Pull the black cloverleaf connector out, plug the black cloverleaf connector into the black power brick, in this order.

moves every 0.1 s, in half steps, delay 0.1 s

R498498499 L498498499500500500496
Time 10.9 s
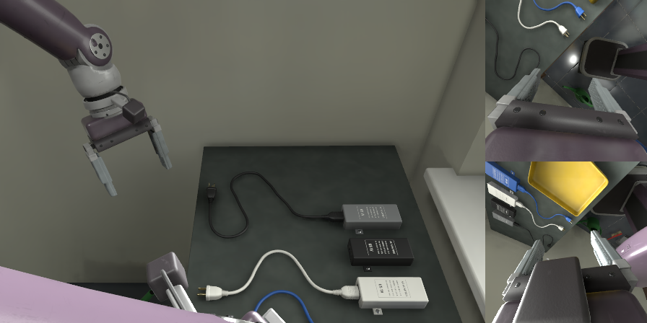C543 R497610286496593536427522435094e441517259 L454630375522594475418504443094e405524358

L518504502498494496500
L548512506495486492495
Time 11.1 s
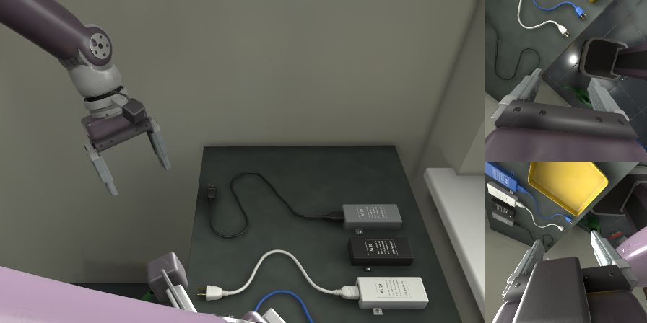C543 R497610286496593536427522435094e441517259 L455630375522594475418505443090e405524358

L577522512493480489500
L598528516491474485495
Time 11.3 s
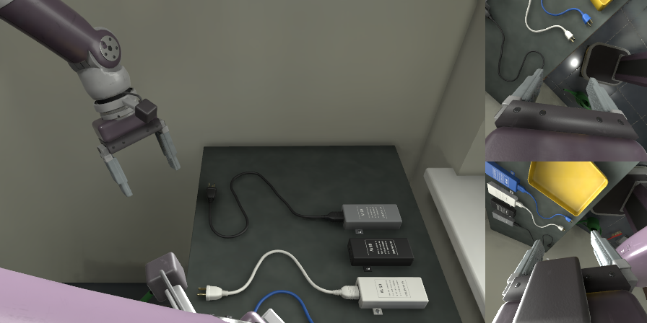C543 R497610286496593536427522435094e441517259 L461631376527593475422506438085e408526360

L609530518490472482500
L612530517490472482495
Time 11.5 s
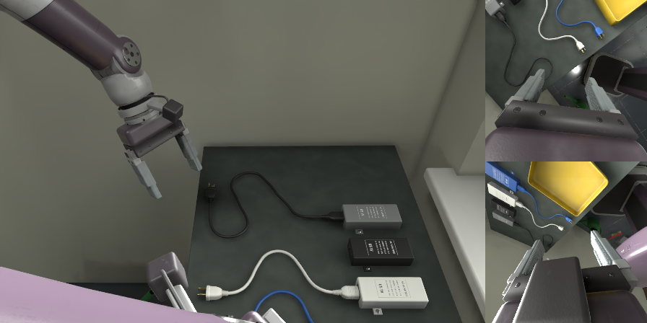C543 R497610286496593536427522435094e441517259 L473635378534591474429507430080e414530363

L611530519492472483500
L611532519492472483495
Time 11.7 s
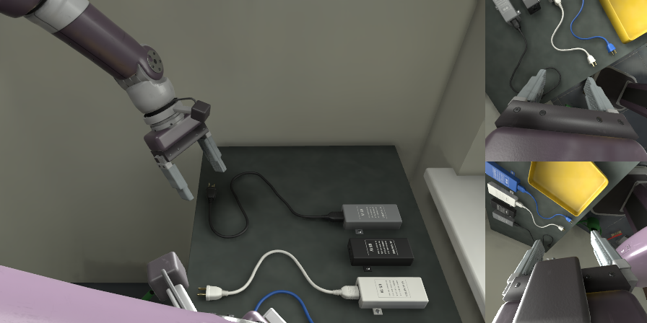C543 R497610286496593536427522435094e441517259 L485639379541588475437508423075e420535366

L608534520491470480500
L608536520491470480495
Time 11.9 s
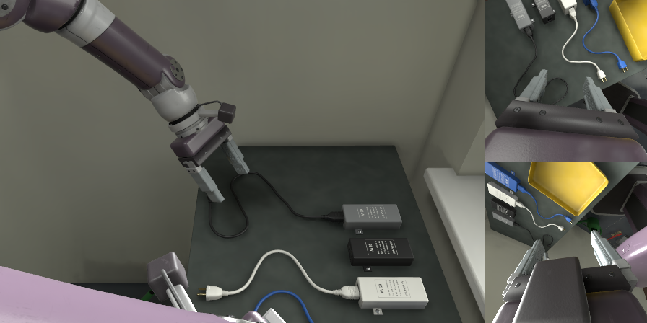C543 R497610286497593536427522435094e441517259 L497643381548584476445508417070e427541368

L607538521491472480500
L606542519491470480494
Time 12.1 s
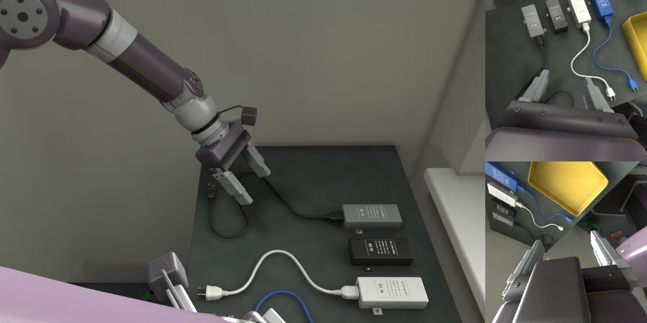C543 R497610286497593536427522435094e441517259 L508647383556580479455508411065e433548370

L603546519491468480500
L599550519491468480494
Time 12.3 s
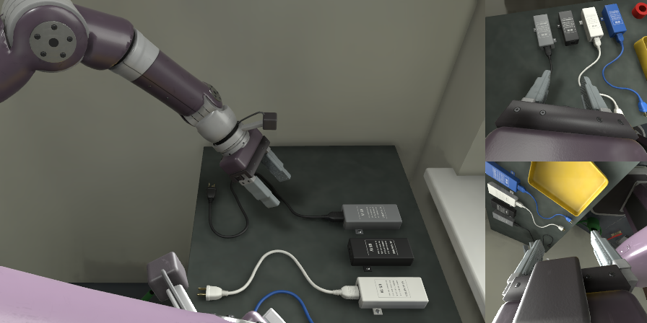C543 R497610286497593536427522435094e441517259 L519652385562576482465507406059e439557371

L591554516489468479500
L580556514489466479497
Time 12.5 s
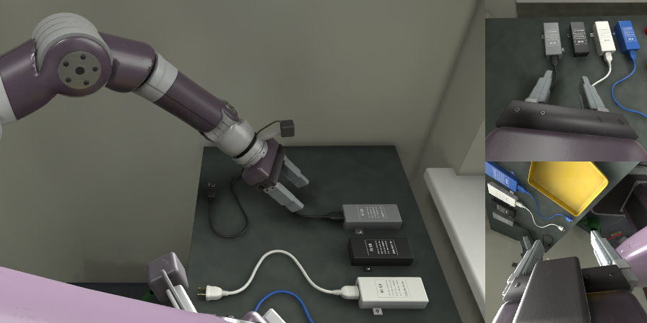C543 R497610286497593536427522435094e441517259 L530658387569571487476505403053e444566371

L561552512493470481500
L541542506493476484500
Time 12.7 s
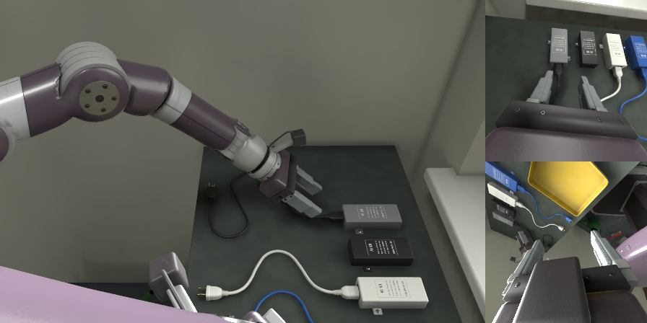C543 R497610286496593536427522435094e441517259 L538665388574567492488502401050e448577371

L523526505497484489500
L511512502
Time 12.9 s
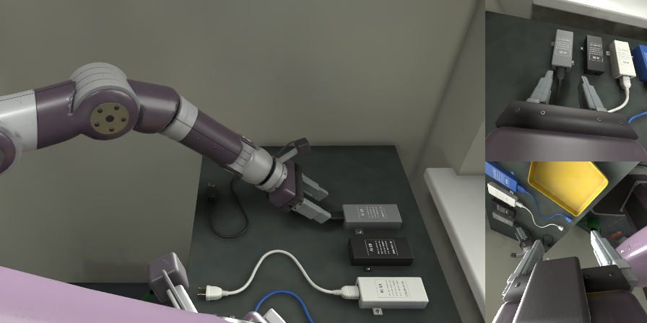C543 R497610286496593536427522435094e441517259 L541669389577564496494500400050e450584370

L504504500
L502502501
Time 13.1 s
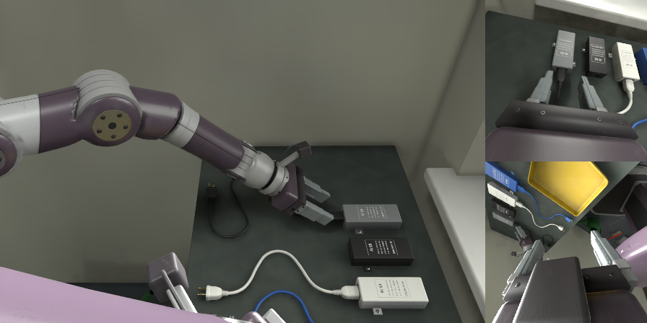C543 R497610286496593536427522435094e441517259 L542670389578562498497500400050e450586369

hold
L500498500498500499500
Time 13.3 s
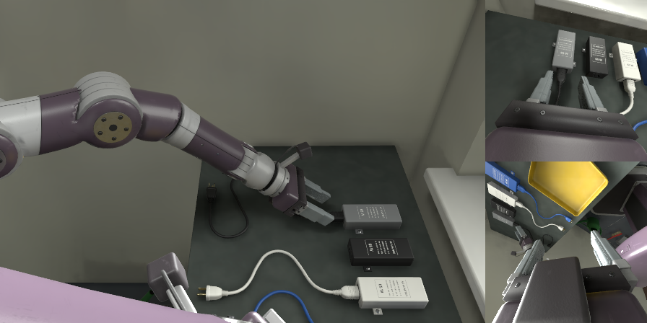C543 R497610286496593536427522435094e441517259 L543671389578562498497500400050e450587369

hold
hold
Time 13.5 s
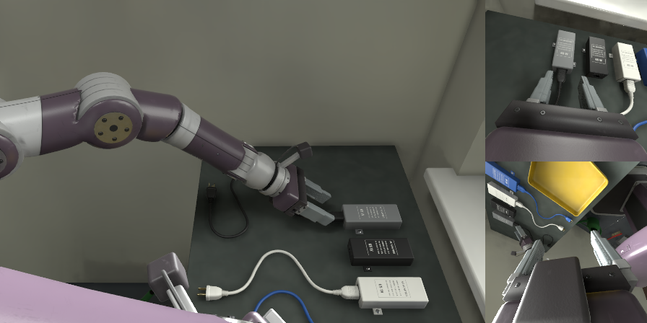C543 R497610286496593536427522435094e441517259 L543671389579562498497500400050e450588369

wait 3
L496496500
hold
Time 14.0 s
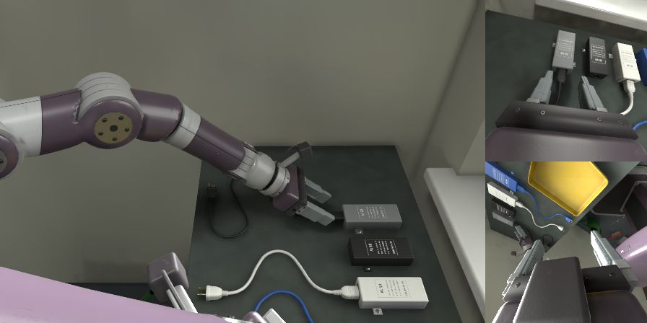C543 R497610286496593536427522435094e441517259 L543671389579562498497500400050e450588369

hold
L498500499500500500494
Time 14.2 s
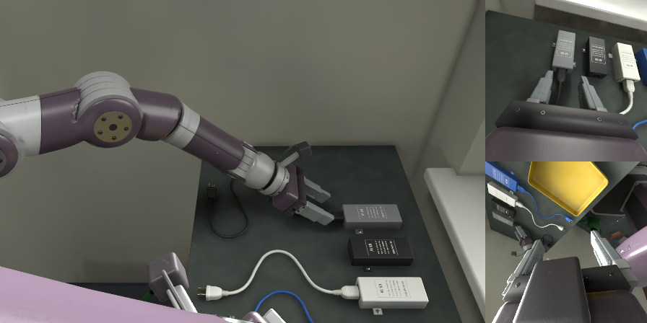C543 R497610286496593536427522435094e441517259 L542671389579562498497500400050e450587369

L506516506
L514532511500498500494
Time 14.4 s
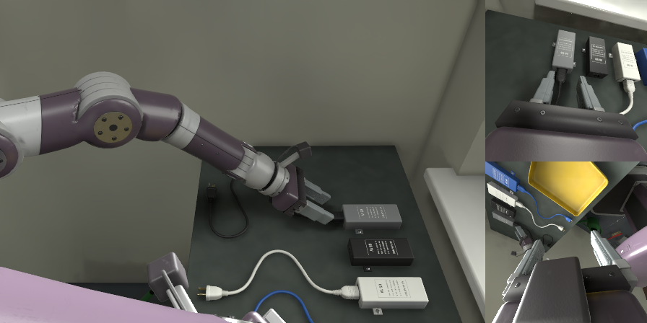C543 R497610286496593536427522435094e441517259 L543671389579562498497500400044e450587369

L520542510
L525536506
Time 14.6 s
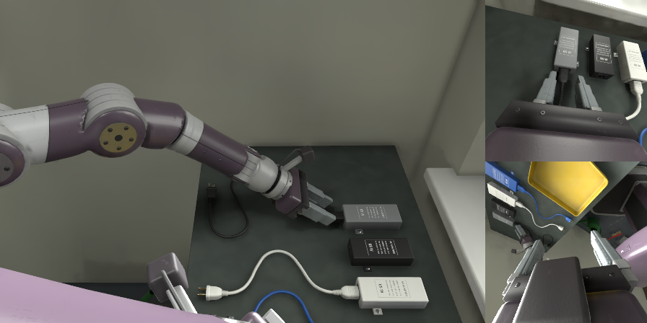C543 R497610286496593536427522435094e441517259 L545675391578562498498500400038e451592369

L515520502
hold
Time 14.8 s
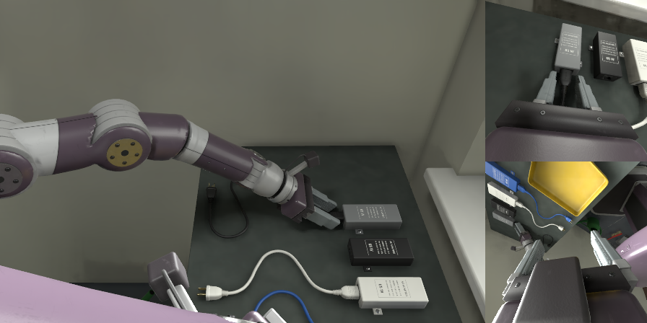C543 R497610286496593536427522435094e441517259 L548679391578562498498500400038e452599369

hold
L497498501500498500495
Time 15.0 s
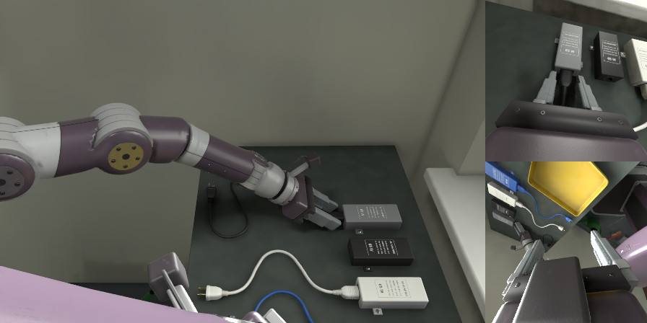C543 R497610286496593536427522435094e441517259 L548679391579562498498500400038e452601369

hold
hold
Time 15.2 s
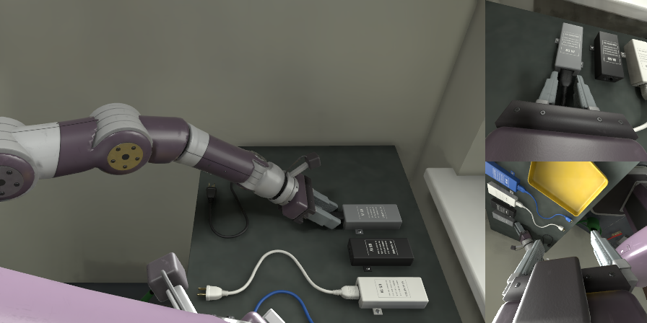C543 R497610286496593536427522435094e441517259 L548679391578562499499500400033e452601369

L498498499
L498498499501500498467
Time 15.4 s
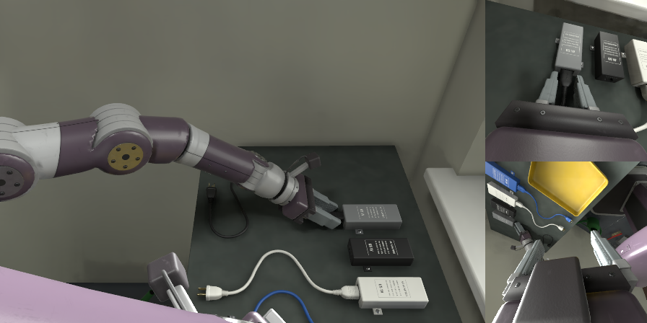C543 R497610286496593536427522435094e441517259 L548679391578562499499500400033e452601369

hold
hold
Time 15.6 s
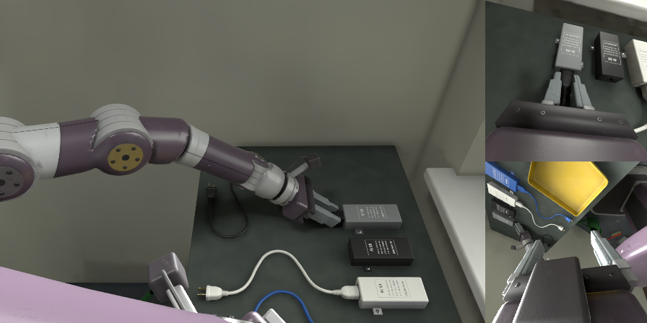C543 R497610286496593536427522435094e441517259 L548679391579562499499500400022e452601369

hold
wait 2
L487498499
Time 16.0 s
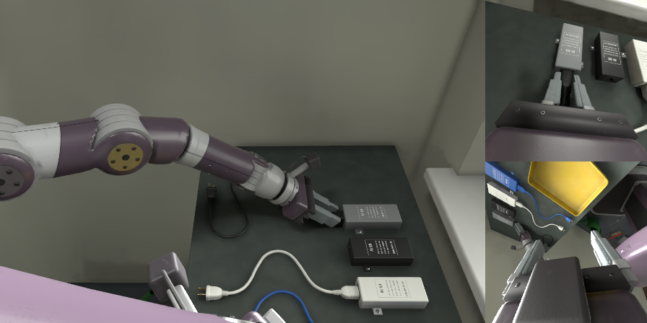C543 R497610286496593536427522435094e441517259 L548679391579562499499500400022e452601369

L477498500
L465498500
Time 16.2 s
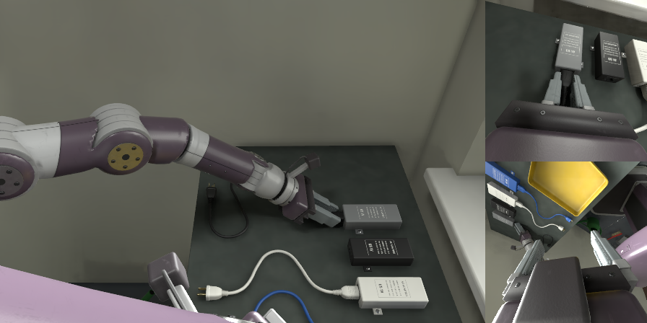C543 R497610286496593536427522435094e441517259 L548679391579562499499500400022e452601369

L455498500
L460498501
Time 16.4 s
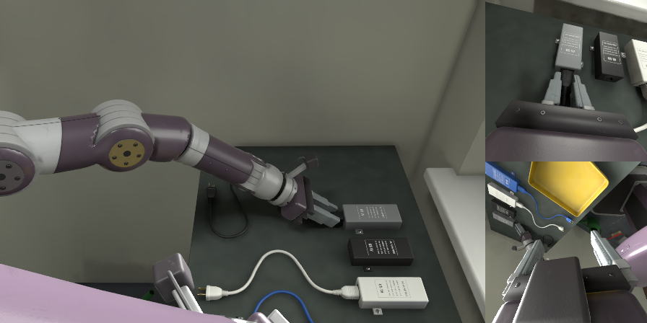C543 R498610286496593536427522435094e441517258 L547679391580561499499500400022e451599369

L479498499
hold
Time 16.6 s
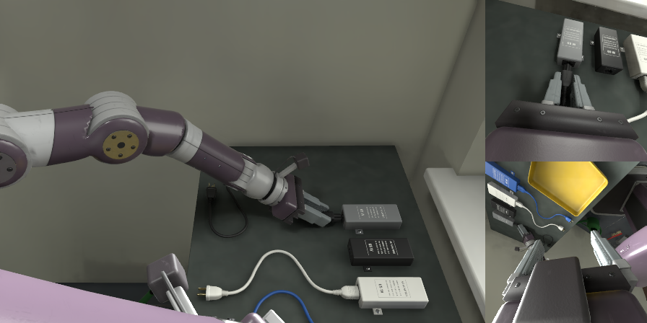C543 R496610286496593536427523435094e441517259 L542679391579561499499500400022e450596370

hold
hold
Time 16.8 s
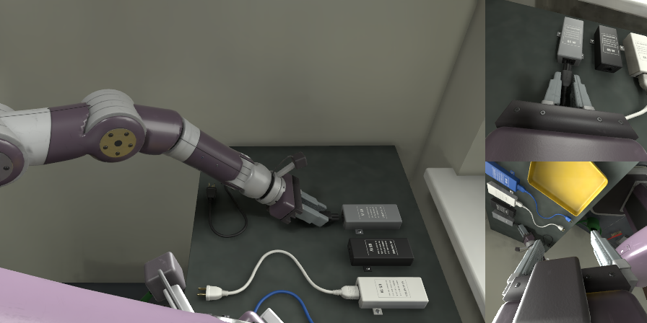C543 R496610286496593536427522435094e441517259 L541679391579562499499500400022e450596370

hold
hold
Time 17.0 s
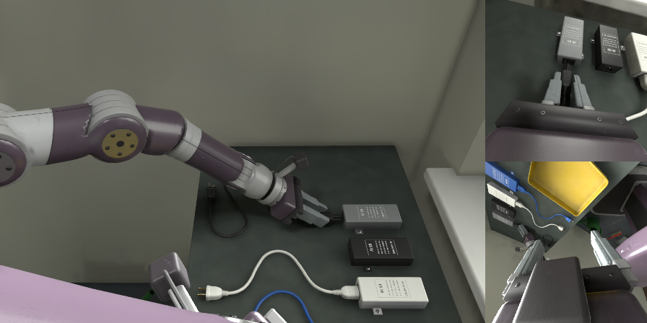C543 R497610286496593536427522435094e441517259 L542680391579562499499500400022e450596370

L498496499
hold
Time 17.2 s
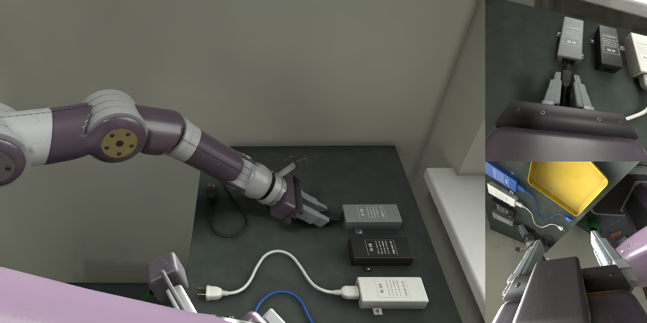C543 R497610286496593536427522435094e441517259 L542679391579562499499500400022e450596370

hold
hold
L490494475
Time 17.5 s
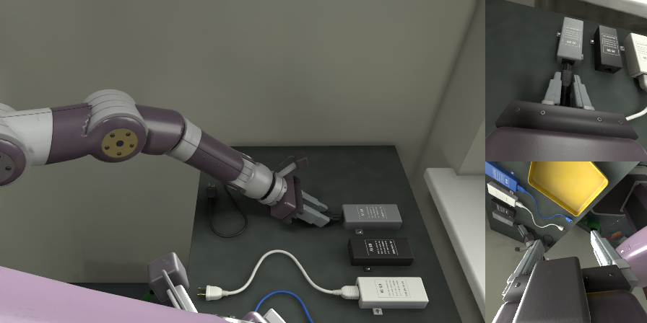C543 R497610286496593536427522435094e441517259 L542679391579562499499500400022e450596370

L484492446
Re501500503 L485492422e511464460
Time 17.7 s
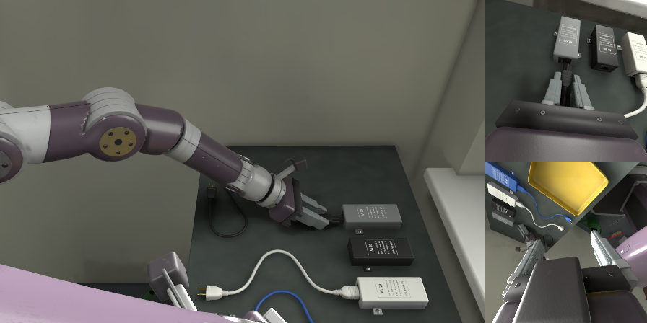C543 R497610286496593536427522435094e441517259 L541679388579562499499500400022e450594369

L490496414e513472452
L499502422e511486455
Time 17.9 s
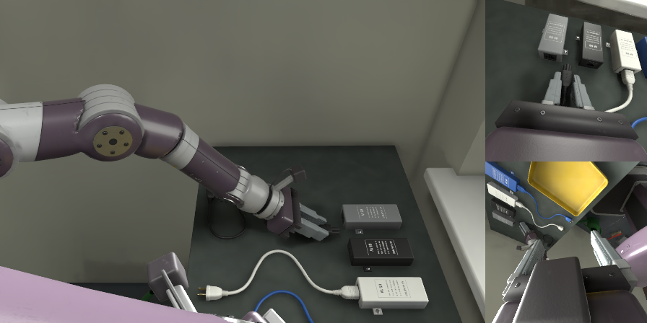C543 R497610286496593536427522435094e441517259 L539678379579562499499500400022e451590365

L508504441
L508502468
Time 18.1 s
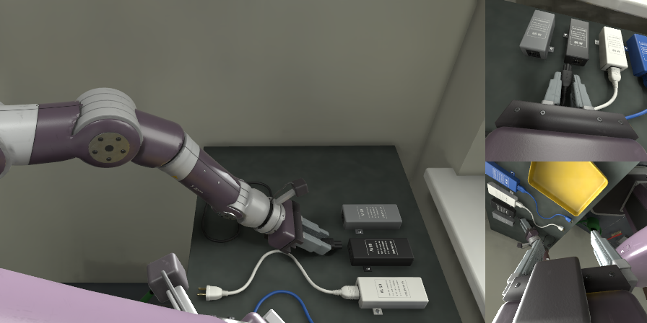C543 R497610286496593536427522435094e441517259 L540679371579562499499500400022e452588360

L506498490
L504496498
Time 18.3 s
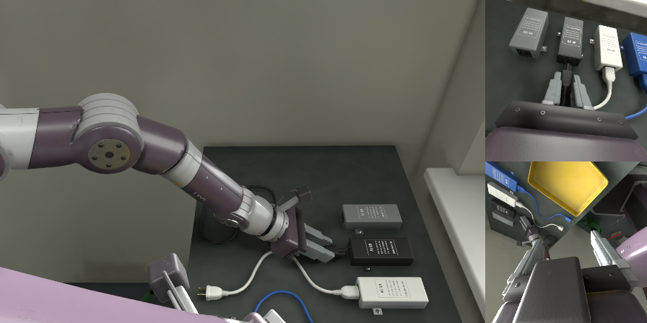C543 R497610286496593536427522435094e441517259 L541679368578562499499500400022e453589357

L503498499
hold
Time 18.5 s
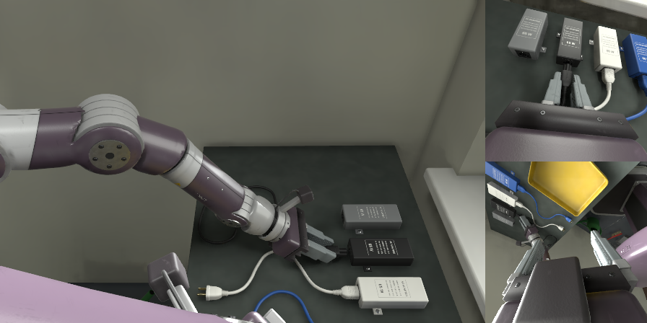C543 R497610286496593536427522435094e441517259 L542679368578562499499500400022e453589357

hold
hold
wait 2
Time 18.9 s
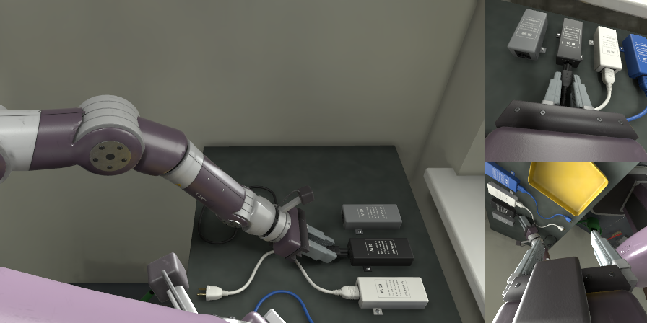C543 R497610286496593536427522435094e441517259 L542679368578562499498500400022e453589357

L497498501
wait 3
L499500502
hold
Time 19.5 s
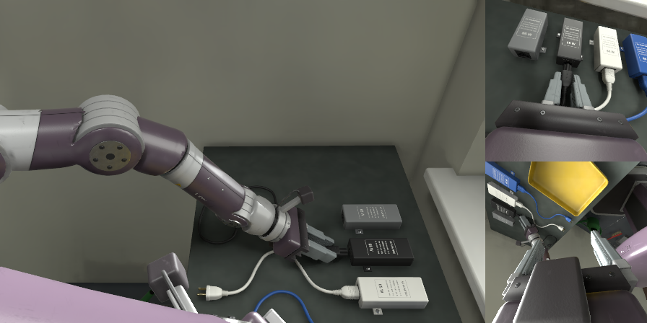C543 R497610286496593536427522435094e441517259 L542679368578562499498500400022e453589357

L502500501
L504498500
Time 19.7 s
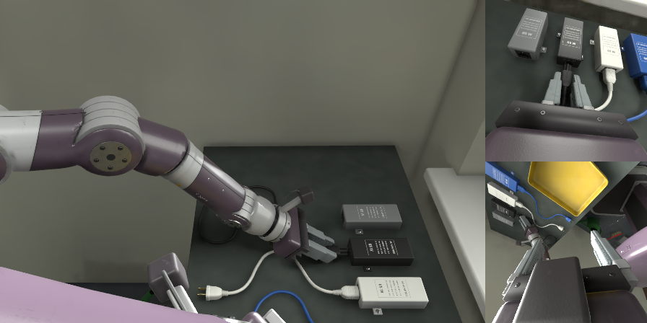C543 R497610286496593536427522435094e441517259 L542680369578562499498500400022e453590357

L510498499
L514498500
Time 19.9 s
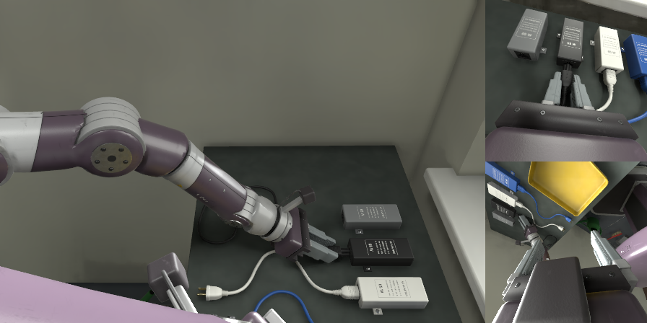C543 R497610286496593536427522435094e441517259 L543680369578562499498500400022e454590357

hold
hold
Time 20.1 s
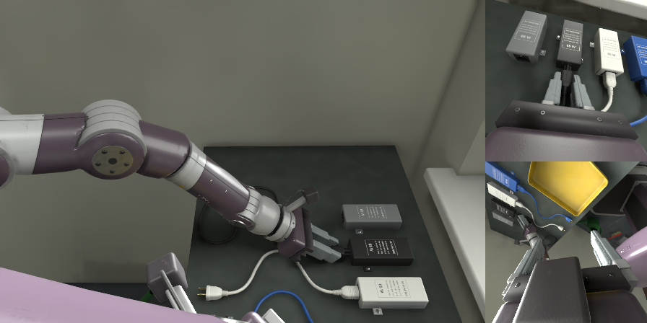C543 R497610286496593536427522435094e441517259 L544679369578562499498500400022e454591357

L502498501
hold
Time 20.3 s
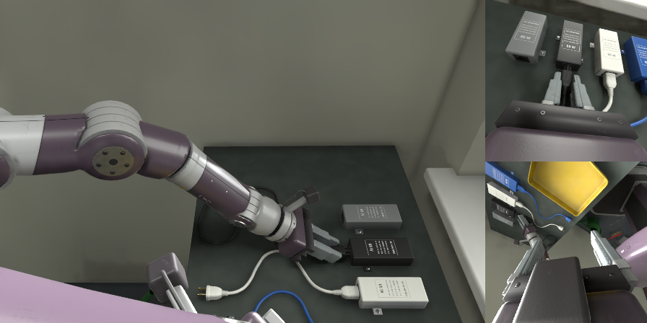C543 R497610286496593536427522435094e441517259 L544680369579562499498500400022e454592357

hold
L512498500
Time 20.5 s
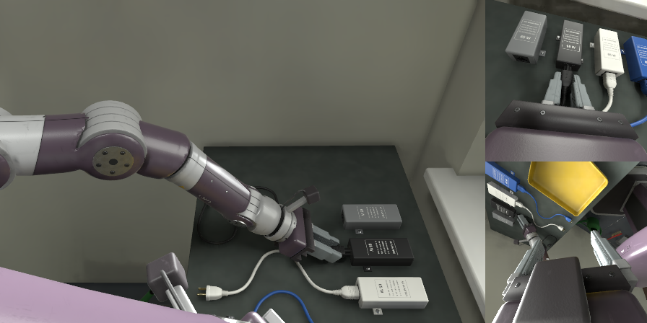C543 R497610286496593536427522435094e441517259 L544680369578562498498500400022e454592357

L524498499
L532498498
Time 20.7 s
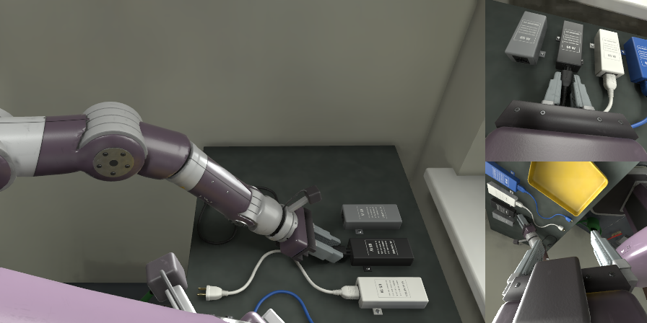C543 R497610286496593536427522435094e442517259 L545680369578562499498500400022e454592357

L533496499
L535494500
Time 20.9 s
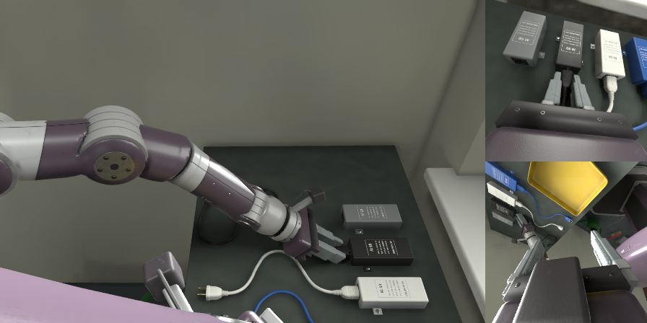C543 R496609286497593536427523435094e442517259 L546680369577563499499500400022e455594357

hold
hold
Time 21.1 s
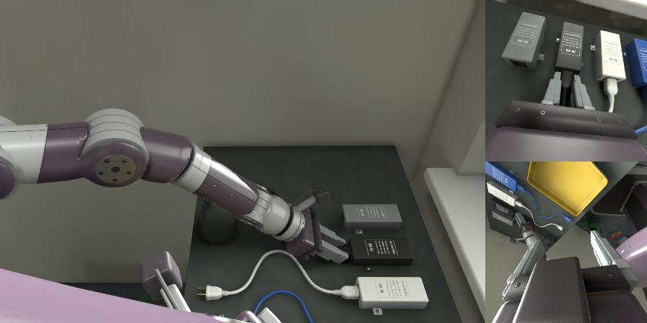C543 R496609286497593536427523435094e441517259 L548680369577564499499500400023e455595356

hold
hold
L507494500
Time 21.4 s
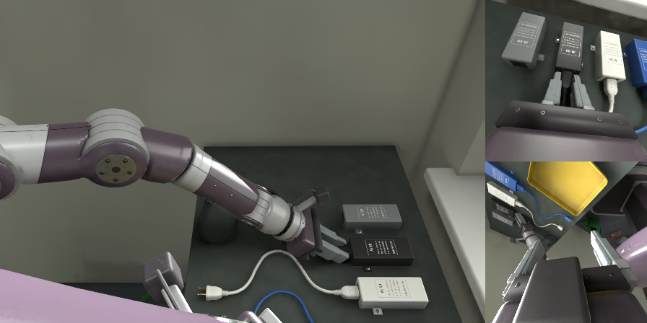C543 R496609286497593536427523435094e442517259 L548680369577564499499500400022e455595356

L494494501
L493494500
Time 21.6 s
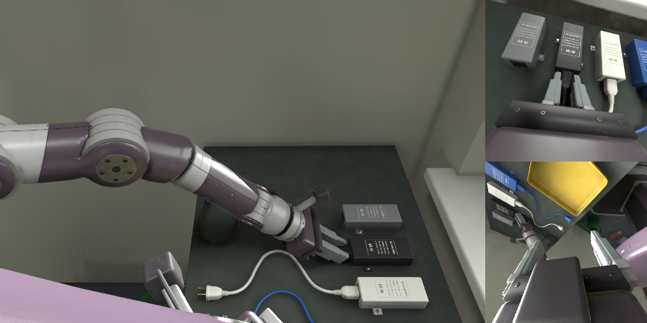C543 R496610286497593536427522435094e442517259 L548680369577563499499500400022e455594356

hold
hold
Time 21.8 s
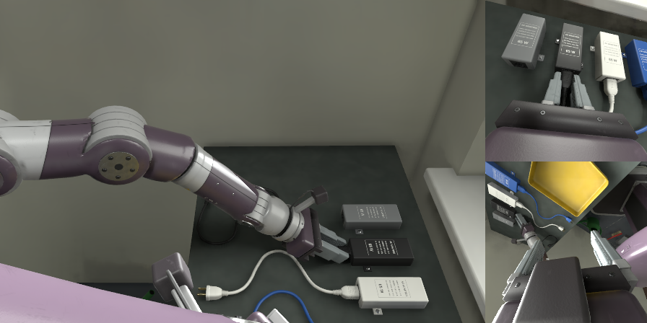C543 R498610286496593536427522435094e442517259 L548680369578562499499500400022e455593357

hold
L493494500501502498514
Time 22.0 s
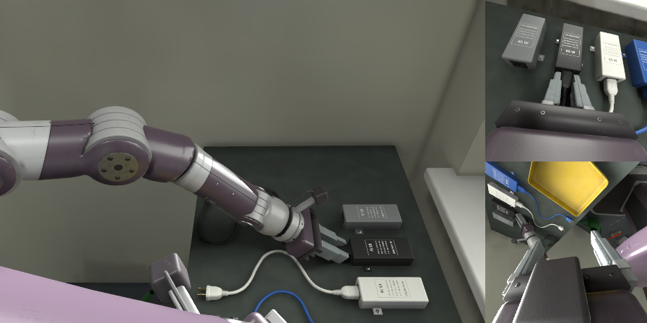C543 R497610286496593536427522435094e441517259 L548680369578562499499500400022e455594356

hold
hold
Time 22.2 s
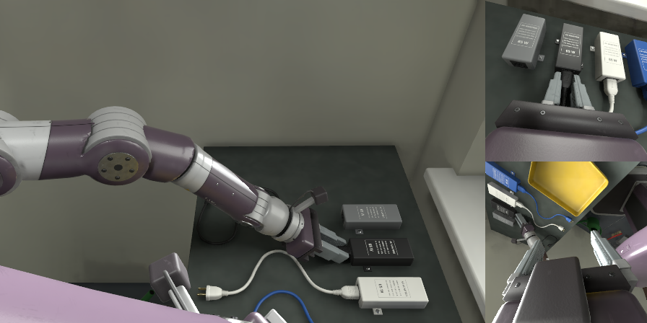C543 R497610286496593536427522435094e441517259 L548680369578562499498500400030e455594357

L497498501
L497496501500500500512
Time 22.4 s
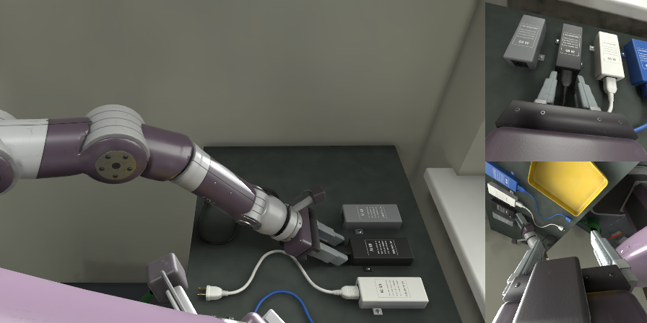C543 R497610286496593536427522435094e441517259 L547679369579562499498500400036e455593357

L490480501
L479460499500500500518
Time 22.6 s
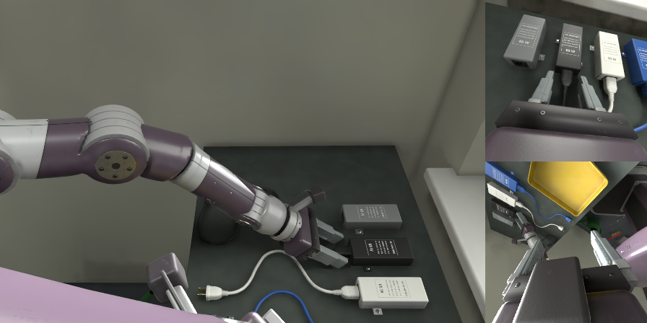C543 R497610286496593536427522435094e441517259 L547679369578562499498500400048e455593357

L468442499
L458430500500500500517
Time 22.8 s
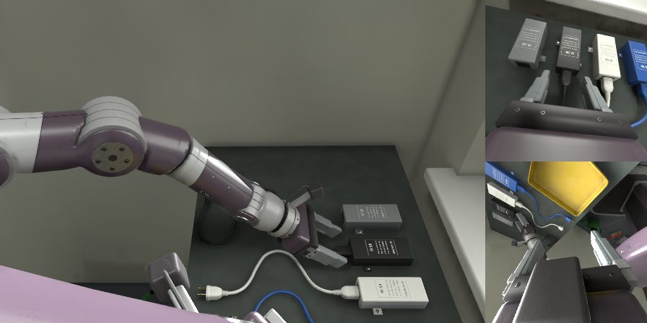C543 R497610286496593536427522435094e441517259 L545675369579562499498500400066e454588357

L453428499
L453430499499500502511
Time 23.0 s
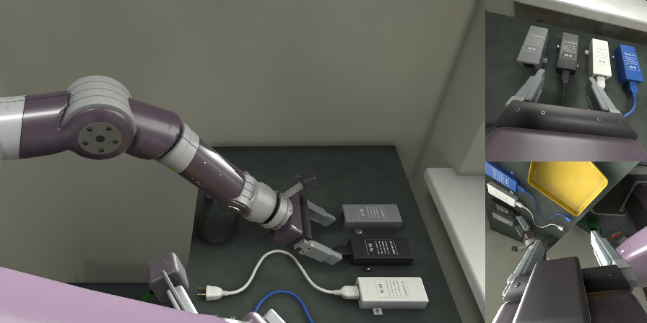C543 R497610286496593536427522435094e441517259 L541668369579562499498501400083e452579357

L461440499
L468454499
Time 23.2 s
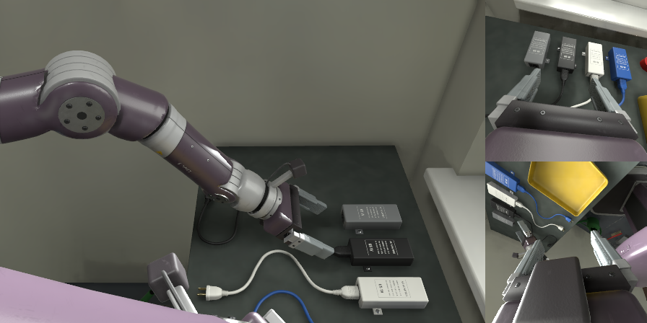C543 R497610286496593536427522435094e441517259 L536660369579562499498500400094e448570357

L479474499
hold
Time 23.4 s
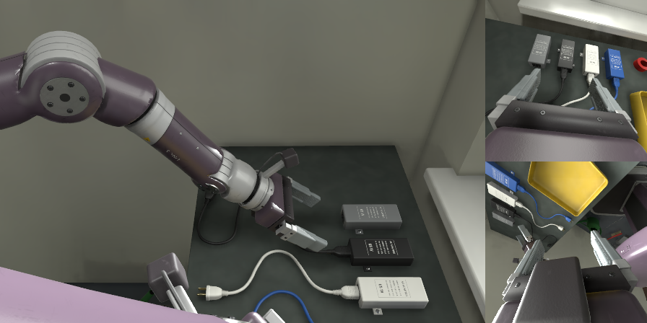C543 R497610286496593536427522435094e442517259 L533655369579562499498500400094e446565357

hold
hold
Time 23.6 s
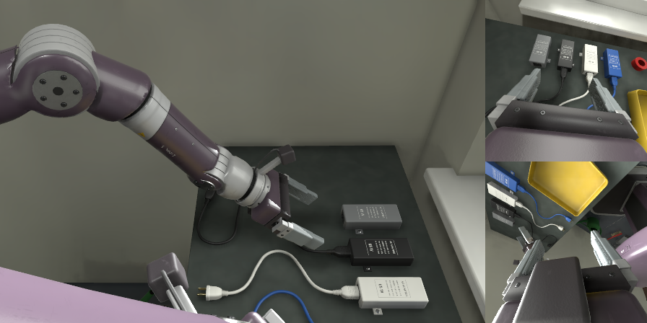C543 R497610286496593536427522435094e442517259 L532654369578562499498500400094e445564357

hold
hold
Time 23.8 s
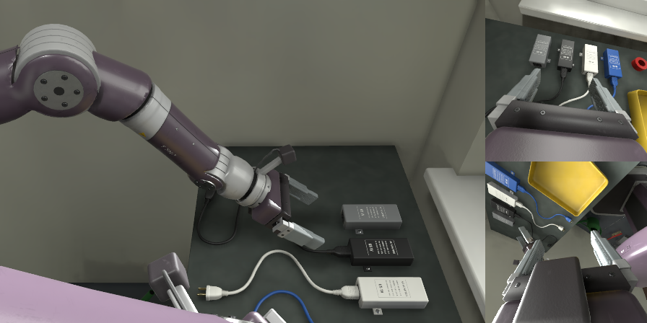C543 R497610286496593536427522435094e441517259 L532655369578562499498500400094e445564357

hold
hold
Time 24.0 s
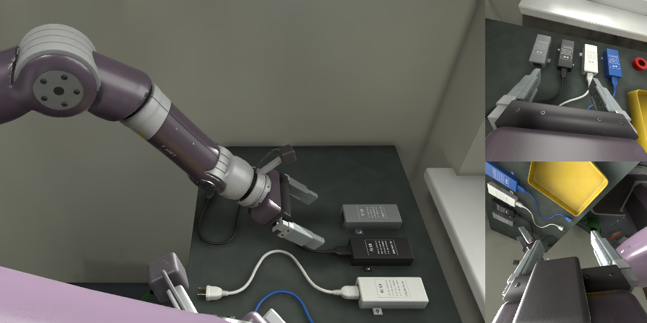C543 R497610286496593536427522435094e441517259 L532654369578562499498500400094e445564357

hold
hold
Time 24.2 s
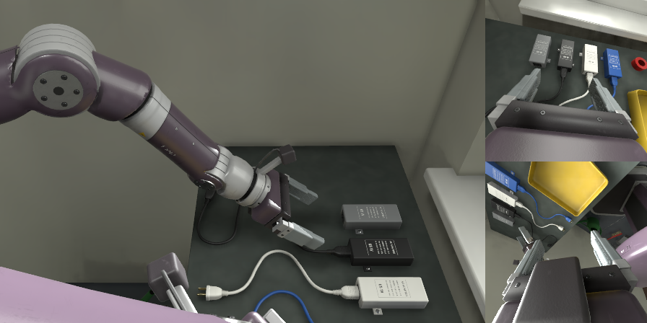C543 R497610286496593536427522435094e441517259 L532654369578562499498500400094e445564357

hold
hold
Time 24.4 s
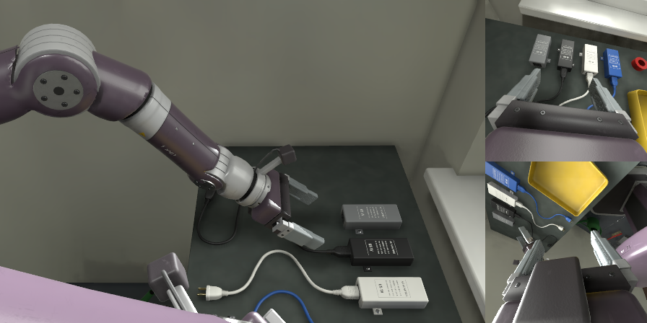C543 R497610286496593536427522435094e441517259 L532654369578562499498500400094e445564357

done
